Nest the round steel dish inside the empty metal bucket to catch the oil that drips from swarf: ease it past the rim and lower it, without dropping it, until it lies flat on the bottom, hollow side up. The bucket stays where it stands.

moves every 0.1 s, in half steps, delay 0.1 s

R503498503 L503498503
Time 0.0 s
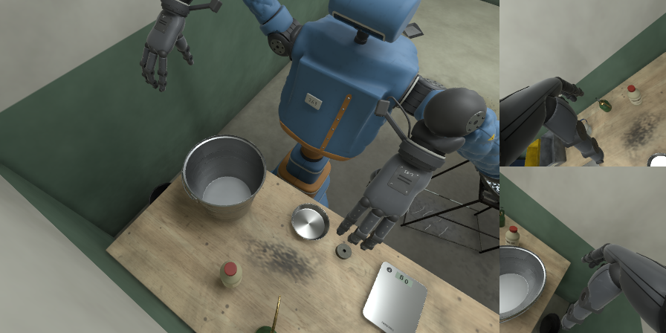C559 R458615388500600500442500419096t517487622i529606624m506607625r482607621e487581484 L561616294500600500558500581096t517513622i529394623m506393625r482393621e642610320

hold
R498496507500502500500
R493494514497504500500
R489492521496506498500
R485490529496506498500
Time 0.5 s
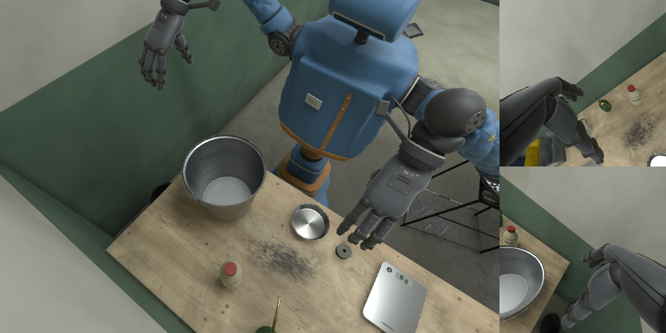C559 R457615390501600499440499420096t517487622i529606624m506607625r482607621e487582486 L561616294500600500558500581096t517513622i529394623m506393625r482393621e642610320

R481490536495508497500
R476492542492510497500
R471492549490512495500e499516535
R470494553492514494500
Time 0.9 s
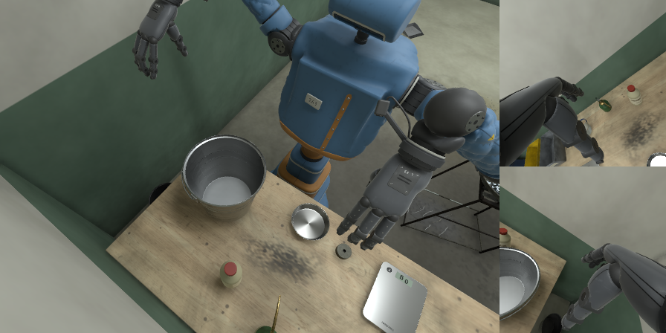C559 R451613398504600493434497425096t517487622i529606624m506607625r482607621e486586494 L561616294500600500558500581096t517513622i529394623m506393625r482393621e642610320

R471496558491514492500
R472502559489514491500
R472508559488514489500e494538545
R474512558487514488500e494542545
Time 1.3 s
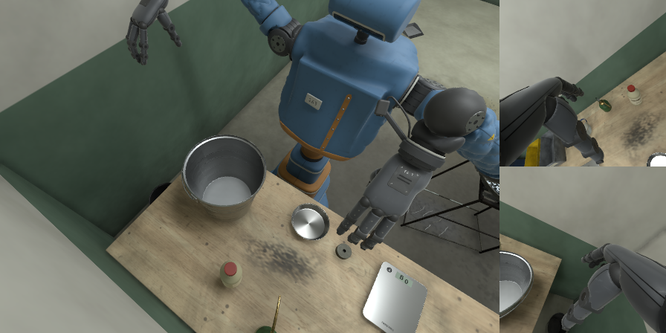C559 R444614410509598484426496433096t517487622i529606624m506607625r482607621e485594504 L561616294500600500558500581096t517513622i529394623m506393625r482393621e642610320

R477518555485512486500e492550542
R481524548487510485500
R486530539485508484500 L503498500
R491534529484506482500
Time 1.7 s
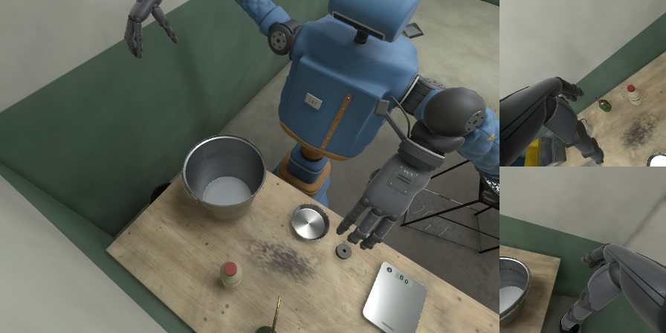C559 R440620420519594471420497440096t517487622i529606624m506607625r482607621e482607513 L561616294500600500558500581096t517513622i529394623m506393625r482393621e642610320

R496538520484504482500
R501538507485502484500e481564506
R505538493487498482500e480558496
R510536484490496482500e475566487
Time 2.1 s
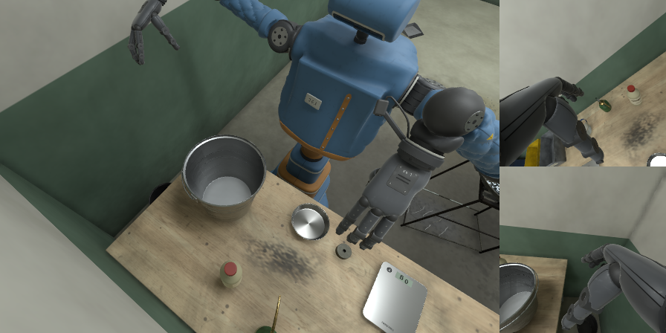C559 R439628421531586460420502441096t517487622i529606624m506607625r482607621e478624515 L561616294500600500558500581096t517513622i529394623m506393625r482393621e642610320

R513540475493496483500e472566477
R518542463494496481500e472562466
R524542455498494480500e469560456
R532536445501490483500e467552444 Le500496500
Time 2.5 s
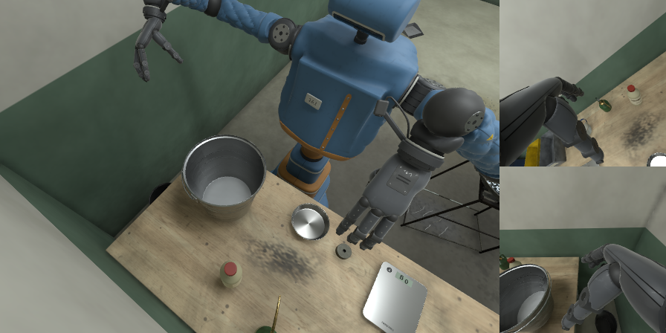C559 R443637413545579458423511437096t517487622i529606623m506607625r482607621e472637509 L561616294500600500558500581096t517513622i529394623m506393625r482393621e642610320

R539528436502488487500e467540436
R547520429505486490500e469534429
R553510427507486493500e471522422
R557504426509486498500e474504419
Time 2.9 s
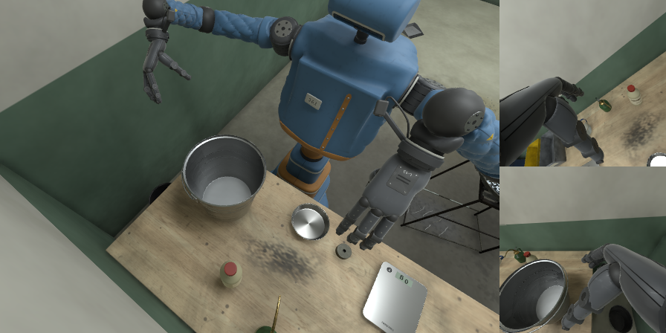C559 R452643398555576466431519431096t517487622i529606623m506607625r482607621e465644494 L561616294500600500558500581096t517513622i529394623m506393625r482393621e642610320

R561498427510484502500e478496418
R565492432511484506500e482488420
R565488435512486508500e487476418
R563486442513488512500e492470424
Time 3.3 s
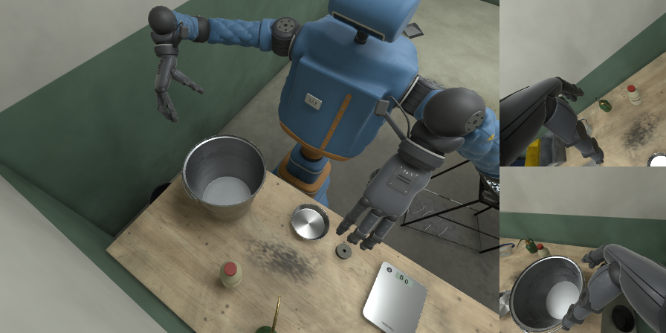C559 R465642383556581480438524425096t517487622i529606623m506607625r482607621e462641477 L561616294500600500558500581096t517513622i529394623m506393625r482393621e642610320

R561482449513490515500e496462423
R561482454515492516500e500460431
R555482459514494519500e507454435
R549480465513494521500e509450447
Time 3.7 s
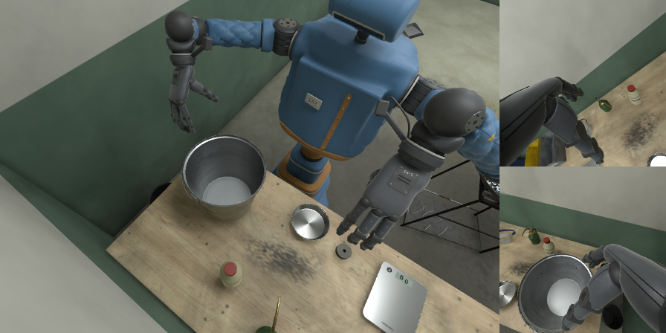C559 R477639373546589493440524424096t517487622i529606623m506607625r482607621e462631462 L561616294500600500558500581096t517513622i529394623m506393625r482393621e642609320

R544482472511496522500e513448448
R538480477510498523500e516450454
R534480481509500522500e517454459
R529482485507502520500e518456463
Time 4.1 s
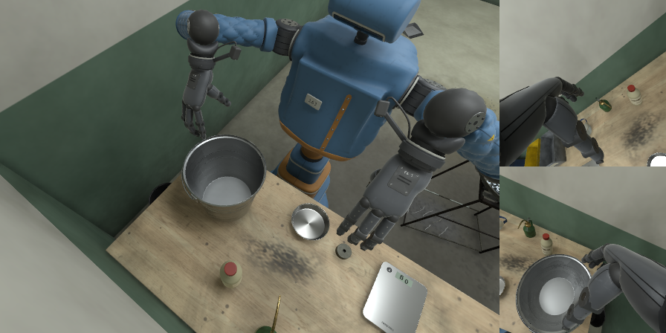C559 R485636367530595501438521425096t517487622i529606623m506607625r482607621e465620453 L561616294500600500558500581096t517513622i529394623m506393625r482393621e642610320

R525482489507502520500e518462469
R522482491506502519500e517464474
R517486493506502516500e517466480
R513486497505502514500e515472484
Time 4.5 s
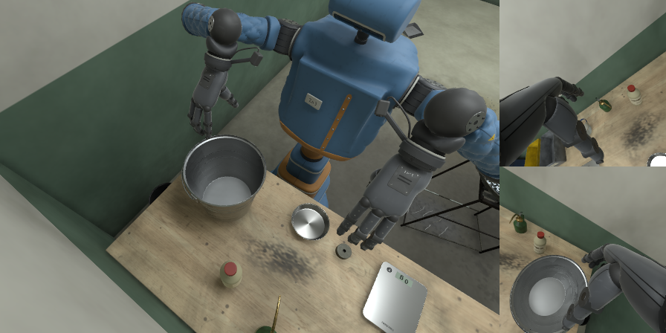C559 R489633365516598506434515427096t517487622i529606623m506607625r482607621e469612447 L561616294500600500558500581096t517513622i529394623m506393625r482393621e642609320

R511488498502502511500e512480487
R507490499502502509500e509486489
R506492500501500507500e508488491
Re504492496
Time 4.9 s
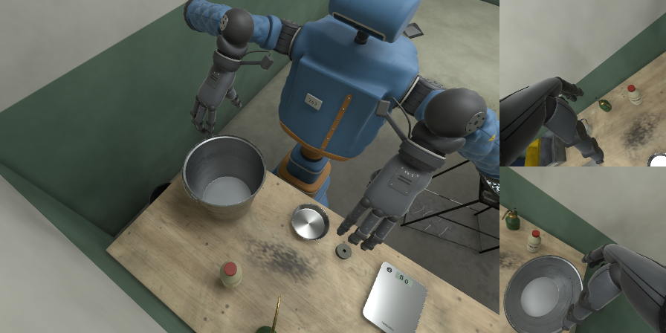C559 R490631364509599507432512428096t517487622i529606623m506607625r482607621e471608445 L561616294500600500558500581096t517513622i529394623m506393625r482393621e642610320

hold
hold
hold
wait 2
R504496504
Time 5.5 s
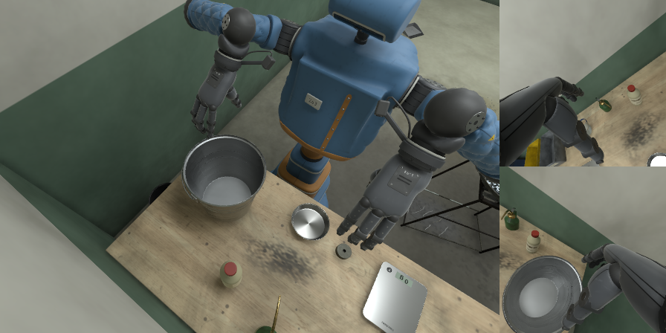C559 R490631364509599507432511428096t517487622i529606623m506607625r482607621e471608445 L561616294500600500558500581096t517513622i529394623m506393625r482393621e642610320

hold
R502496506
R501496504
hold
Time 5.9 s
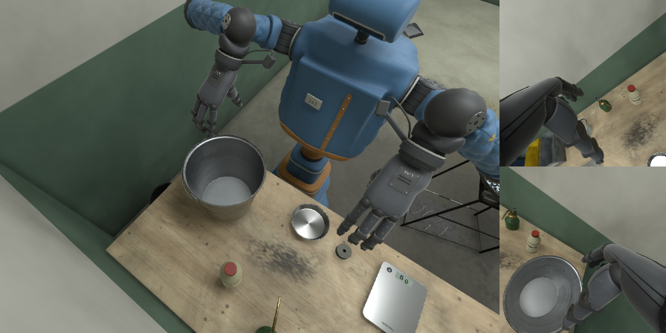C559 R490631364509599507432511428096t517487622i529606623m506607625r482607621e471607446 L561616294500600500558500581096t517513622i529394623m506393625r482393621e642610320

R504500499500502500500t500503501i500497501m500497500r500497500
R519508488501504499500t500508502i499492501m500491500r501491500
R535518477504506496500t500511501i499489501m500488500r501488500
R550530463504508496500t500511501i499488500m500488500r501489500
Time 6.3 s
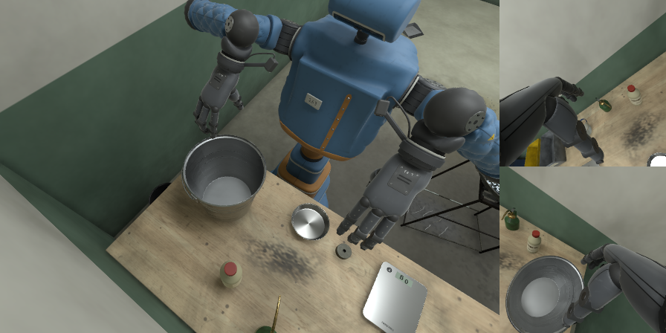C559 R494633361511599508430513430086t517495624i528597625m506599625r483598621e473607442 L561616294500600500558500581096t517513622i529394623m506393625r482393621e642610320

R561538457504508496500t500511500i499489500m500488500r501488500
R568544453506510495500t500511500i499489500m500488500r501488500
R571550451506510495500t500511500i499488500m500488500r501488500
R571556451505510493500t500511500i499489500m500488500r501488500
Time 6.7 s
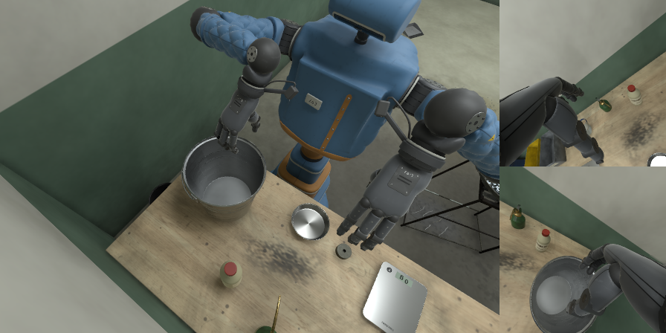C559 R508643351515598512426519436058t517508624i527583625m506583625r484583621e479609427 L561616294500600500558500581096t517513622i529394623m506393625r482393621e642610320

R568558450505510493500t500510500i499488500m500488500r501488500
R565560453505510493500t500509500i500495500m500495500r500495500
R565562456505510493500t500509500i499494500m500495500r500495500
R564566457503510495500t500503499i500496499
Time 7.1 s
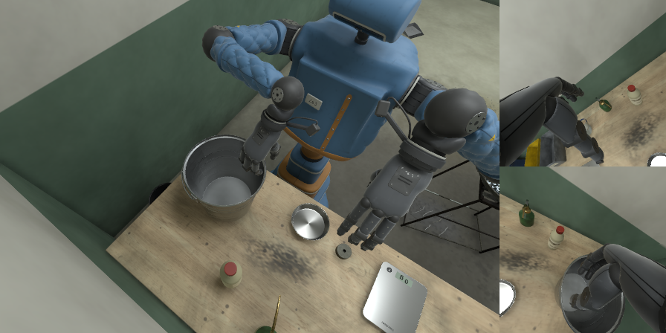C559 R523657340521597515422526443036t517520624i526573625m506573625r485573621e489614413 L561616294500600500558500581096t517513622i529394623m506393625r482393621e642610320

R561570457504508496500t501513497i499489498m500493499
R558574460504508496500t499500500i500499500m500499500
R555576462503508495500t500508499i500497500m500498500
R550580466502506496500t499496501i500505501m500502500
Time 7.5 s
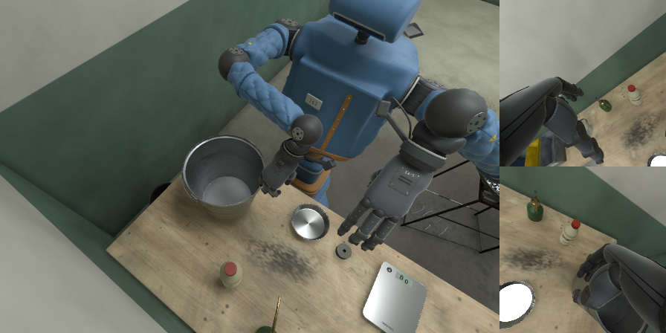C559 R536673330525595517420531449025t517526623i525567624m506569624r485571621e500622401 L562616294500600500558500581096t517513622i529394623m506393625r482393621e642610320

R547582469502506496500m500501500
R543586473500506497500t500496501
R538588474500504497500i500501500e547566472
R534592478501504499500e547574480
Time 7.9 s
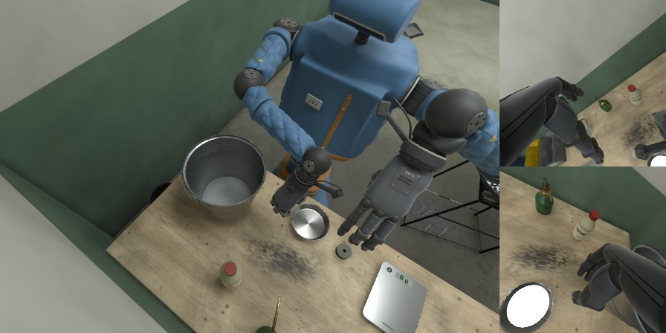C559 R546693323528594518419534452030t517524624i526570625m506570624r485571621e511634394 L562616294500600500558500581096t517513622i529394623m506393625r482393621e642610320

R529596482e546572486
R523596487e542574493
R519596491e542568493
R513588494e538560498
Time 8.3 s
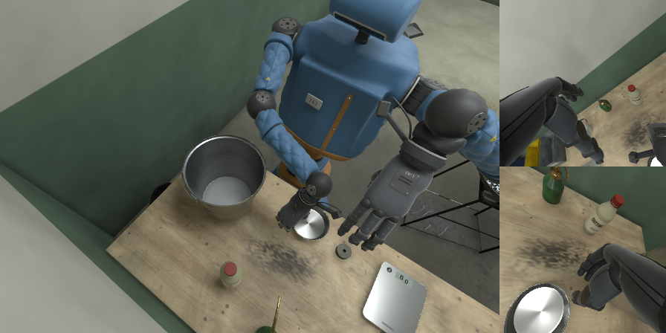C559 R552714319529594519418534454030t517524624i526570625m506570624r485571621e520650391 L562616294500600500558500581096t517513622i529394623m506393625r482393621e642610320

R506576498e532558503
R503562500499502499500e527548506
R503544503
R498522504
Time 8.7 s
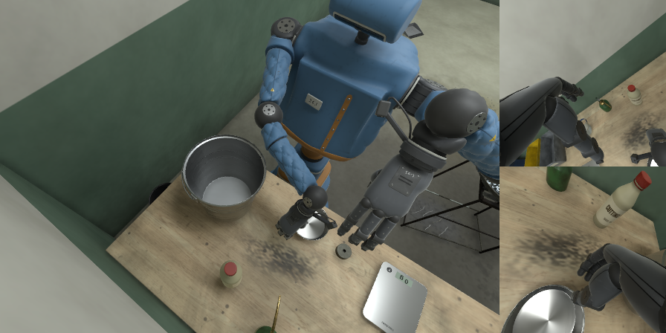C559 R553729318530594518418535454030t517524624i526570625m506570624r485571621e526660392 L562616294500600500558500581096t517513622i529394623m506393625r482393621e642610320

hold
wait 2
R500496503
R501500504
R507514507
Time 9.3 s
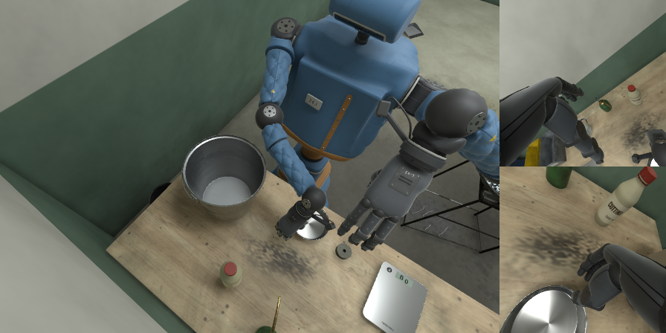C559 R553730318529594518418535454030t517524624i526570625m506570624r485571621e526660392 L561616294500600500558500581096t517513622i529394623m506393625r482393621e642610320

R509528510500498500500
R511536512
R512538513t500504500i500497500m500497500r500496500e519534510
R509532510499500501500t500506500i500495500m500495500r500495500
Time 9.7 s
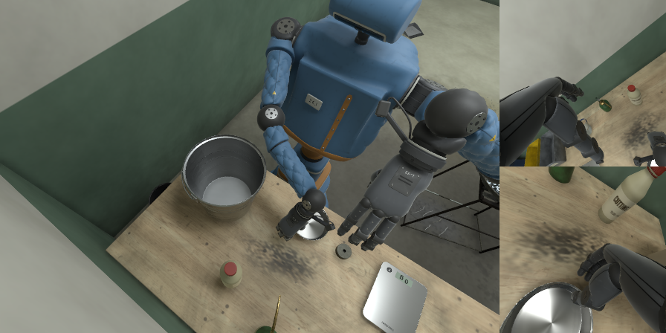C559 R555737319529594518419535453030t517524624i526570625m506570624r485570621e529665393 L562616294500600500558500581096t517513622i529394623m506393625r482393621e642610320

R506522510r501494500
R502508506t500504500i500495500m500495500r501494500
Rt500504500i500495500m500495500r501494500
R500498503t500504500i500495500m500495500r501494500
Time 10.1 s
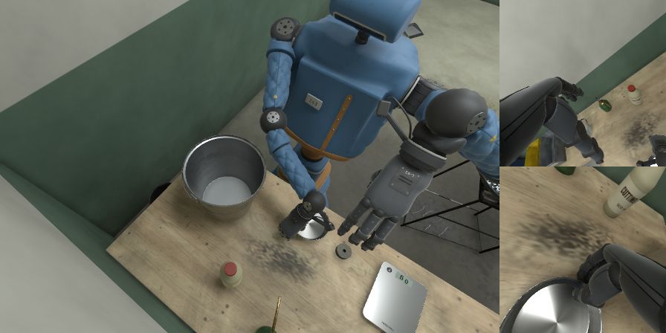C559 R556741320529594518418534453017t517530624i525564625m506564624r486563621e530668394 L562616294500600500558500581096t517513622i529394623m506393625r482393621e642610320

Rt500505500i500495500m500495500r501494500
Rt500505500i500495500m500495500r501494500
Rt500505500i500495500m500495500r501494500
Rt500505500i499494500m500495500
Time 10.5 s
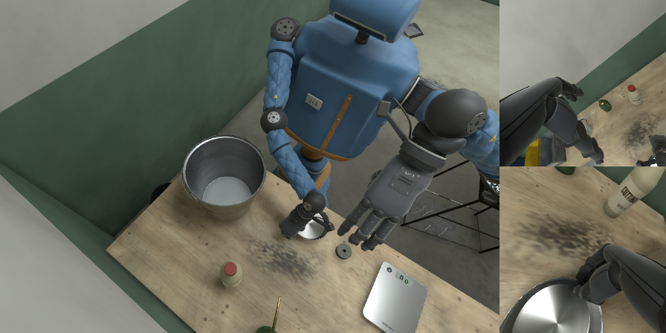C559 R556741320529594518418534453006t517535624i524558625m506557625r487555621e531668394 L562616294500600500558500581096t517513622i529394623m506393625r482393621e642610320

R498496504t500499500i499494500m500495500r500497499
R497496505t500505498i500498499m500500499r500497499
Rt502516494i500494496m500498498r500498500
Rt503526489i499489494m500495497
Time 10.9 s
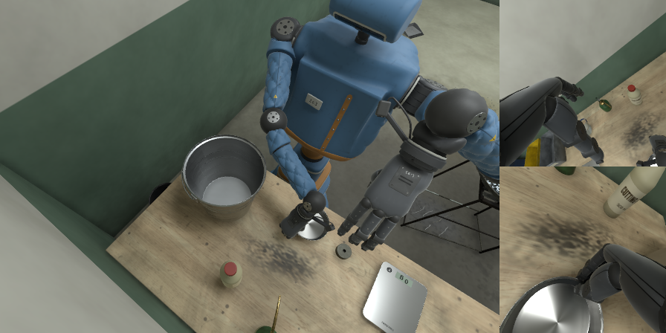C559 R556741321529594518418534453000t517537623i524553625m506554624r487551621e530668394 L562616294500600500558500581096t517513622i529394623m506393625r482393621e642610320

Rt504528487i499485493m500493497
Ri499484492m500492496r500499499
Rt505526487i499483492m500491496r500494497
Rt505527487i499482492
R500488503t505528486m500491495r500495498
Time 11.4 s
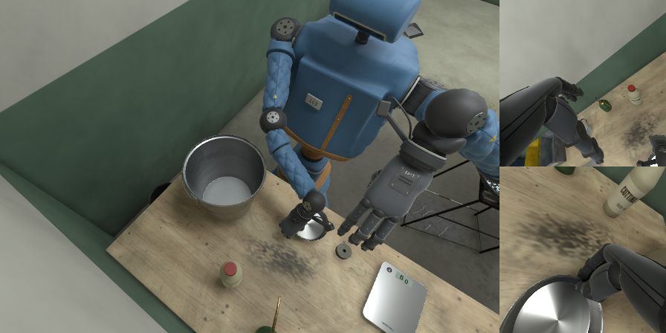C559 R556741321529594518418534453000t516541622i524553624m506553624r487550621e530668394 L561616294500600500558500581096t517513622i529394623m506393625r482393621e642610320

R501474501499500499500t505529485i499482491
R501456501
R501440501
R500424503
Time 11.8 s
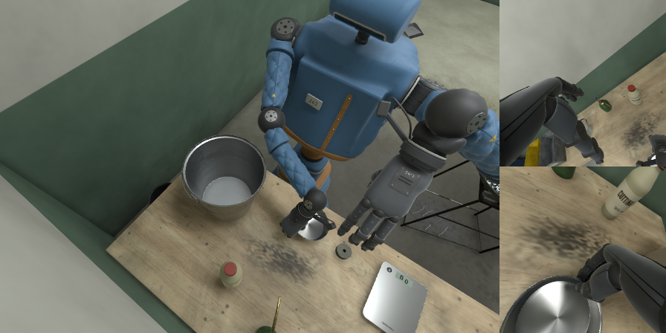C559 R556735320529594517418534453000t516541623i524553624m506553623r487548620e527664393 L562616294500600500558500581096t517513622i529394623m506393625r482393621e642610320

R497410505
R490400506501502499500
R484396509501504499500
R475396514501506499500
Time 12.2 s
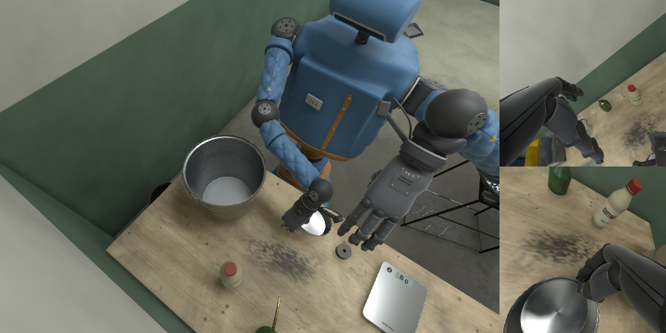C559 R555716321529594517418534454000t516540623i524553624m506553624r487547620e520654392 L561616294500600500558500581096t517513622i529394623m506393625r482393621e642609320

R468396518500506497500e459444505
R459400520500508497500e457430506
R453404523502510496500e457424511
R446410526503512497500e455424521
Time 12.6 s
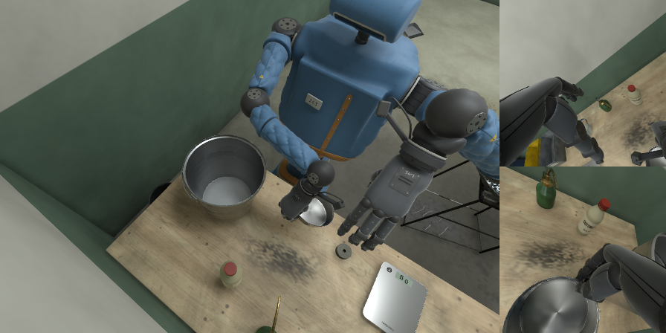C559 R547695324531594515416534459000t516540623i524553624m506553624r487547620e509640394 L561616294500600500558500581096t517513622i529394623m506393625r482393621e642610320

R440414529503514497500e454438527
R433422533502516496500t506531485m500490495r500499499e451456530 Le497498500
R427428535502518496500
R420436536502518496500e452460537
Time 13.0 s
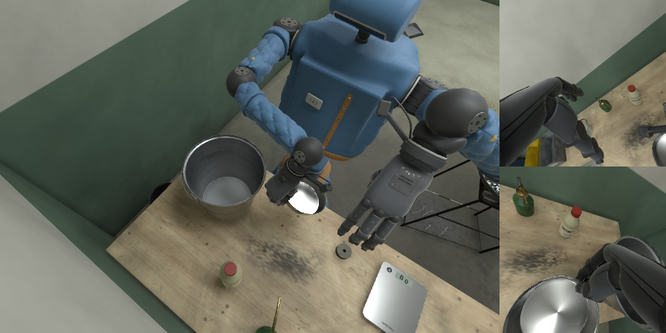C559 R534677330534593512412536469000t516540623i524552624m506553624r487548620e498628401 L562616294500600500558500581096t517513622i529394623m506393625r482393621e642609320

R417440539502518496500e454456541
R414448541503520497500e453468547
R412456543500520497500e456468547
R408466544500520497500e456470552
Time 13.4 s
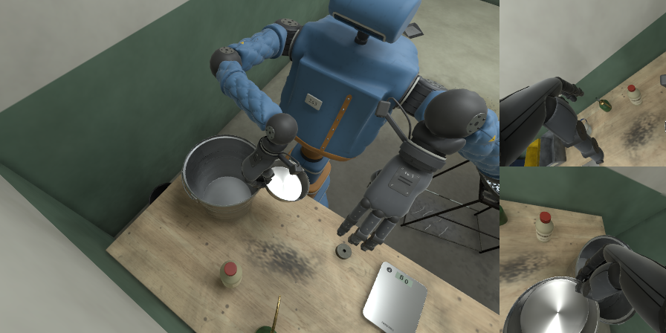C559 R516666337537593508409538482000t516540623i524553624m506553624r487548619e487620412 L561616294500600500558500581096t517513622i529394623m506393625r482393621e642609320

R405474544502518496500e459484550
R405482544502516496500e460496549
R408492544502516496500
R415500540501514499500t507531484i499483492m500489494r500499500
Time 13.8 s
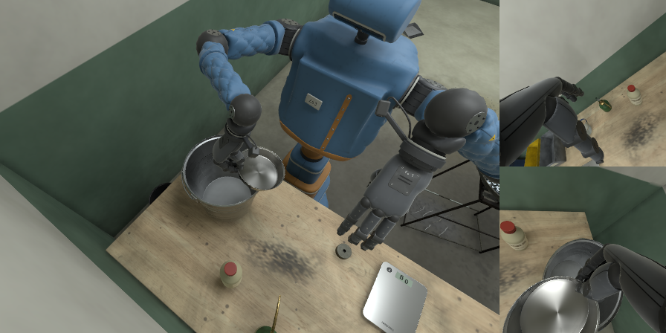C559 R495662346540592503408540495000t516540623i524553624m506553624r487548619e478618424 L561616294500600500558500581096t517513622i529394623m506393625r482393621e642609320

R427510535501510499500
R442514528
R456516523500502500500
R474512515500502500500
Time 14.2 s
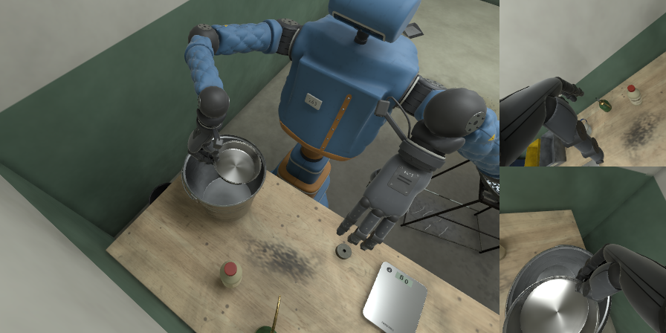C559 R480665353541591501409541501000t517540623i524553624m506553624r487548620e473620431 L561616294500600500558500581096t517513622i529394623m506393625r482393621e642609320

hold
R500496503
hold
hold
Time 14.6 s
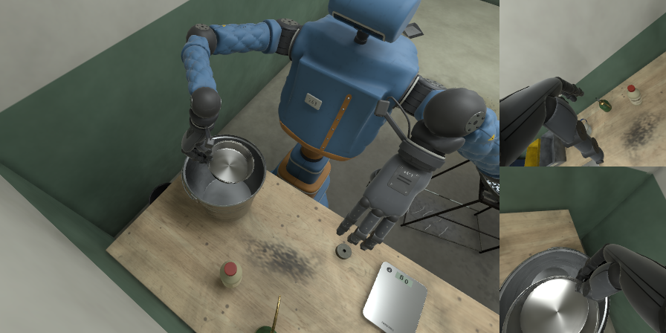C559 R477666354540591501409540502000t517540623i524553624m506553624r487548620e472621432 L561616294500600500558500581096t517513622i529394623m506393625r482393621e642609320

hold
hold
R504494502
hold
hold
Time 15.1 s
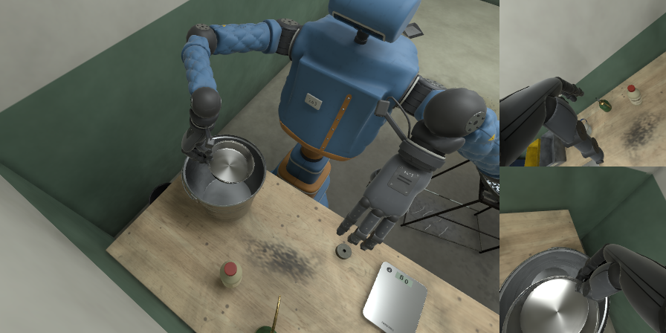C559 R477666354540592501408540502000t517540623i524553624m506553624r487548620e472621432 L561616294500600500558500581096t517513622i529394623m506393625r482393621e642609320

hold
R503516503500504500500
R502538506501506504500
R501554507504508507500
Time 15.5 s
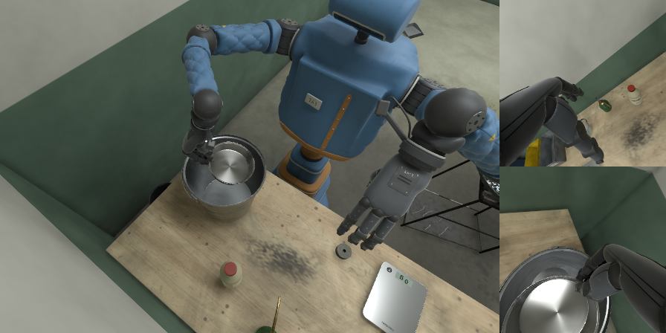C559 R478670354539592500408539504000t517540623i524553624m506553624r487547620e472622431 L561616294500600500558500581096t517513622i529394623m506393625r482393621e642609320

R502562509502512509500
R504574510504514510500m500488493
R502584511505514512500
R503590513505514512500
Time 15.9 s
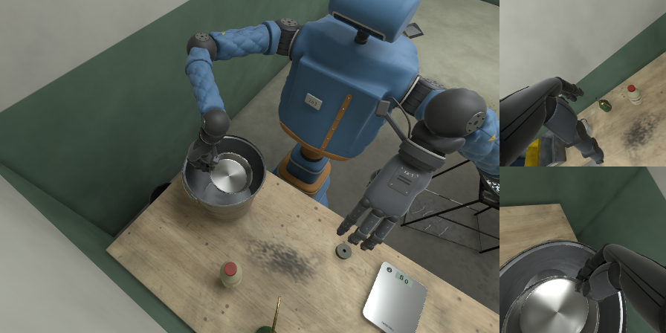C559 R477687355531595500406530514000t517540623i524553624m506553624r487547620e472629430 L561616294500600500558500581096t517513622i529394623m506393625r482393621e642609320

R505592512505516512500
R505592512502516511500
R504592510501516510500
R504584510501514507500
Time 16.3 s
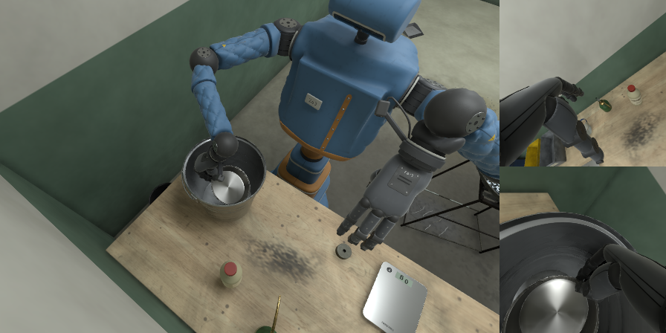C559 R478709357522598499406521526000t517540623i524553624m506553624r487547620e473639426 L561616294500600500558500581096t517513622i529394623m506393625r482393621e642609320

R502572509502512506500
R504560507501510504500
R502552506500508503500
R502540506499506501500
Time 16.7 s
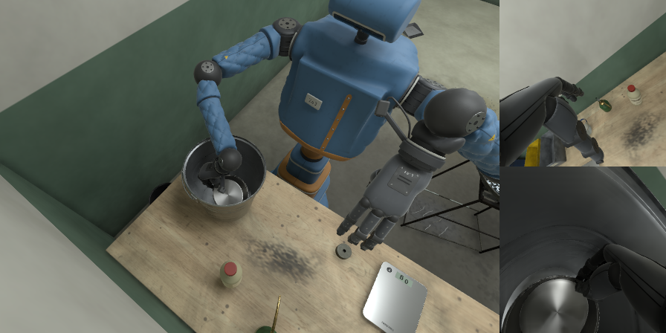C559 R478724359518598499408517534000t517540623i524553624m506553624r487547620e476647423 L561616294500600500558500581096t517513622i529394623m506393625r482393621e642609320

R501534504499506501500
R501528504
R501526504499504501500
R505526503
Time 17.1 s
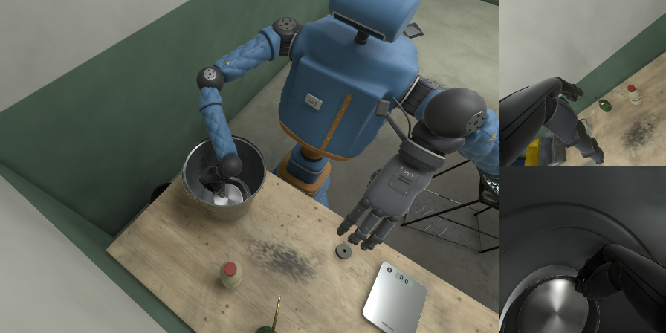C559 R478731359516599498409516537000t517541623i524553624m506553623r487548620e477651422 L561616294500600500558500581096t517513622i529394623m506393625r482393621e642609320

R507528502499504499500
R504526502500504500500
R503524500499504501500
R504522502
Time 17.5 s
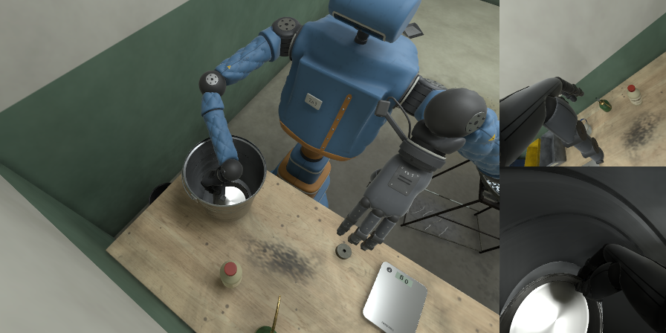C559 R478738359516599497410516540000t517541623i524553624m506552623r487548620e479655421 L561616294500600500558500581096t517513622i529394623m506393625r482393621e642609320

R504518502499502501500t504522490i499486494m500491495r500499500
R503508500t501508497i500495498m500497498r500499500
R501502501t500499500i500501500m500500499r500500499
Rt500499500i500501500m500501500r500501499
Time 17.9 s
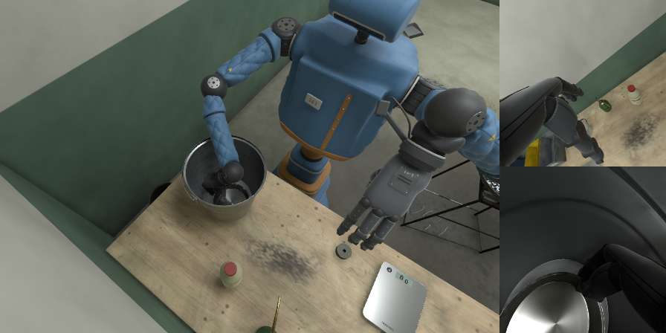C559 R479740359516599496410516540000t517540623i524554625m506554623r487549621e479656420 L561616294500600500558500581096t517513622i529394623m506393625r482393621e642609320

Rt500498500i500502500m500501500r500502499
Rt500498500i500502500m500502500r500502500
Rt500494500i501505500m500506500r499507501
Rt500492500i501507500m500508501r499512501
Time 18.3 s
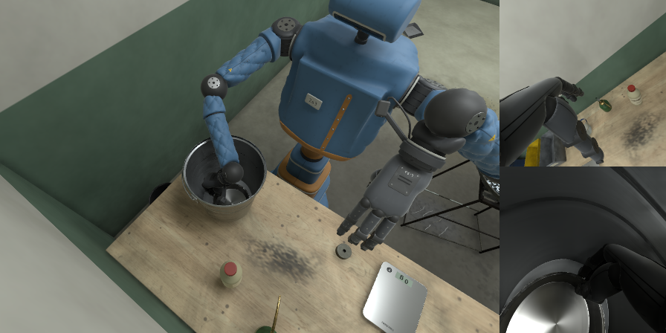C559 R479740359516599496410516540004t517537623i524557625m506557623r487553620e480657420 L561616294500600500558500581096t517513622i529394623m506393625r482393621e642609320

Rt500494500m500506501r499509500
Rr499506500
hold
Rm500501500
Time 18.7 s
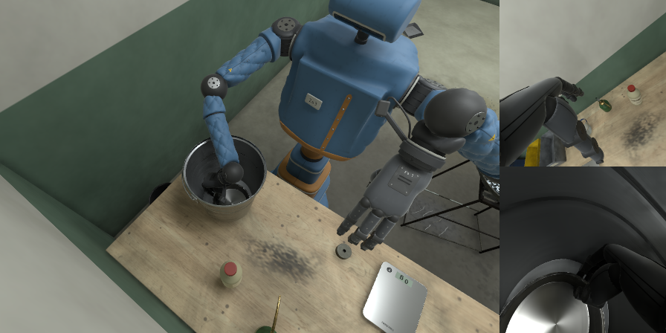C559 R479741359516599496410516540015t517531623i525563625m506563624r486563621e480657420 L561616294500600500558500581096t517513622i529394623m506393625r482393621e642609320

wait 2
R501480501
R501460501
R501444501
R501432504
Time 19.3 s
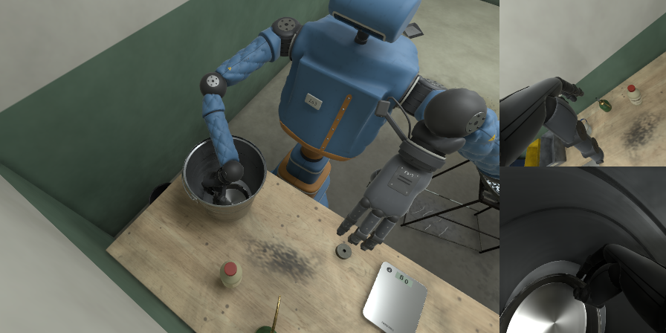C559 R479735359515599496410516540016t517531623i525563625m506563624r486563621e478653421 L561616294500600500558500581096t517513622i529394623m506393625r482393621e642609320

R500418503
R501406501
R501400501
R503396503t500496500i500504500m500504500r500504500e493444507
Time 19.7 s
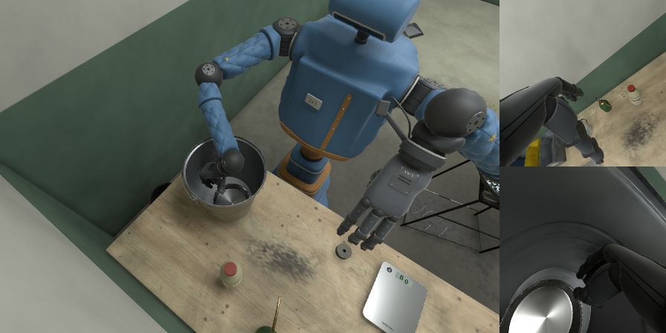C559 R479717359515599496410516540016t517531623i525563625m506563624r486563621e475643424 L561616294500600500558500581096t517513622i529394623m506393625r482393621e642609320

R501396504t500490500i501509500m500509500r499510500e495442507
R500394503t500486500i501514500m500514500r499511500e500444503
R501394501t500483500i502516500m500516500r499512501e507428502
R501396501t500482500i502517500m500517500r499515501e514414501
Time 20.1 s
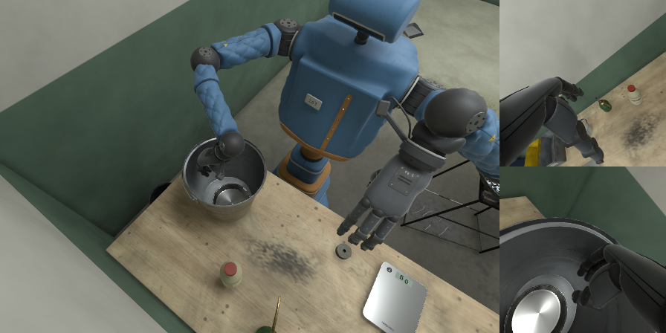C559 R479694359516599496410516540038t517520623i526574625m506575624r485573621e474628426 L561616294500600500558500581096t517513622i529394623m506393625r482393621e642610320

R503394503t500482500i502517500m500517500r499517501e518414503
R506398510t501485501i502517500m500518500r498517500e519418510
R518414532t500483499i502516499m500518500r498517499e514424525
R531434556t500487498i501511499m500513500r499516499e509430537
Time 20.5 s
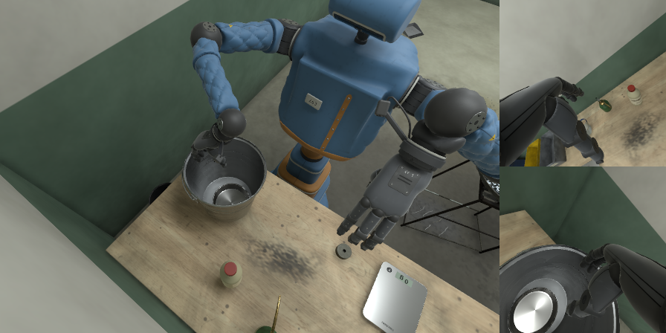C559 R480672360515599496410516540083t517498624i528597625m506597625r483594622e478609429 L561616294500600500558500581096t517513622i529394623m506393625r482393621e642609320

R534456566i501506499e504444544
R534472563e499464538
R531486553
R524492540
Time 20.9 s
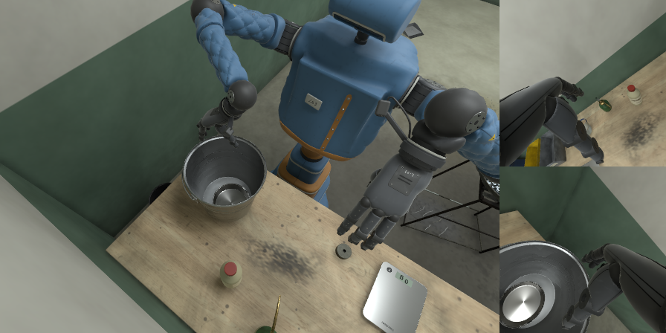C559 R487664373515599496410516540096t517487622i529606623m506607625r482607621e477600439 L561616294500600500558500581096t517513622i529394623m506393625r482393621e642609320

R516496524
R505496509
hold
hold
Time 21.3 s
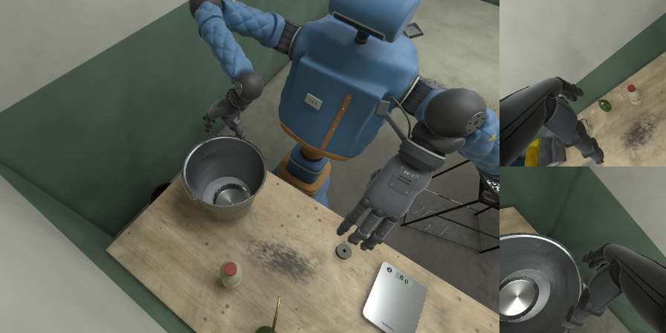C559 R489663377515599496410516540096t517487622i529606623m506607625r482607621e477600440 L561616294500600500558500581096t517513622i529394623m506393625r482393621e642609320

hold
hold
hold
hold
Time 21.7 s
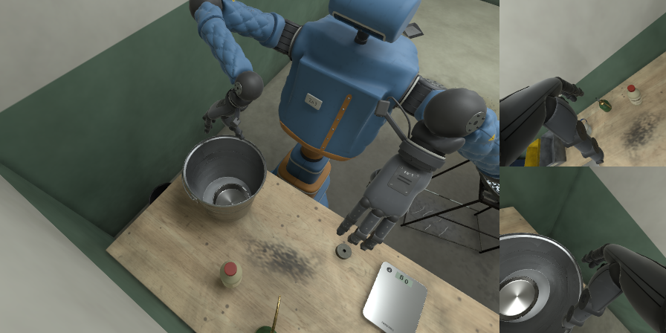C559 R489663377516599496410516540096t517487622i529606623m506607625r482607621e477600440 L561616294500600500558500581096t517513622i529394623m506393625r482393621e642609320

hold
hold
hold
hold
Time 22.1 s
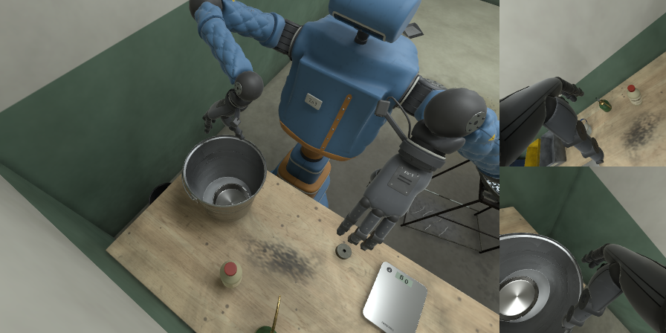C559 R489664377516599496410516540096t517487622i529606623m506607625r482607621e477600440 L561616294500600500558500581096t517513622i529394623m506393625r482393621e642609320

hold
hold
hold
hold
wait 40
done
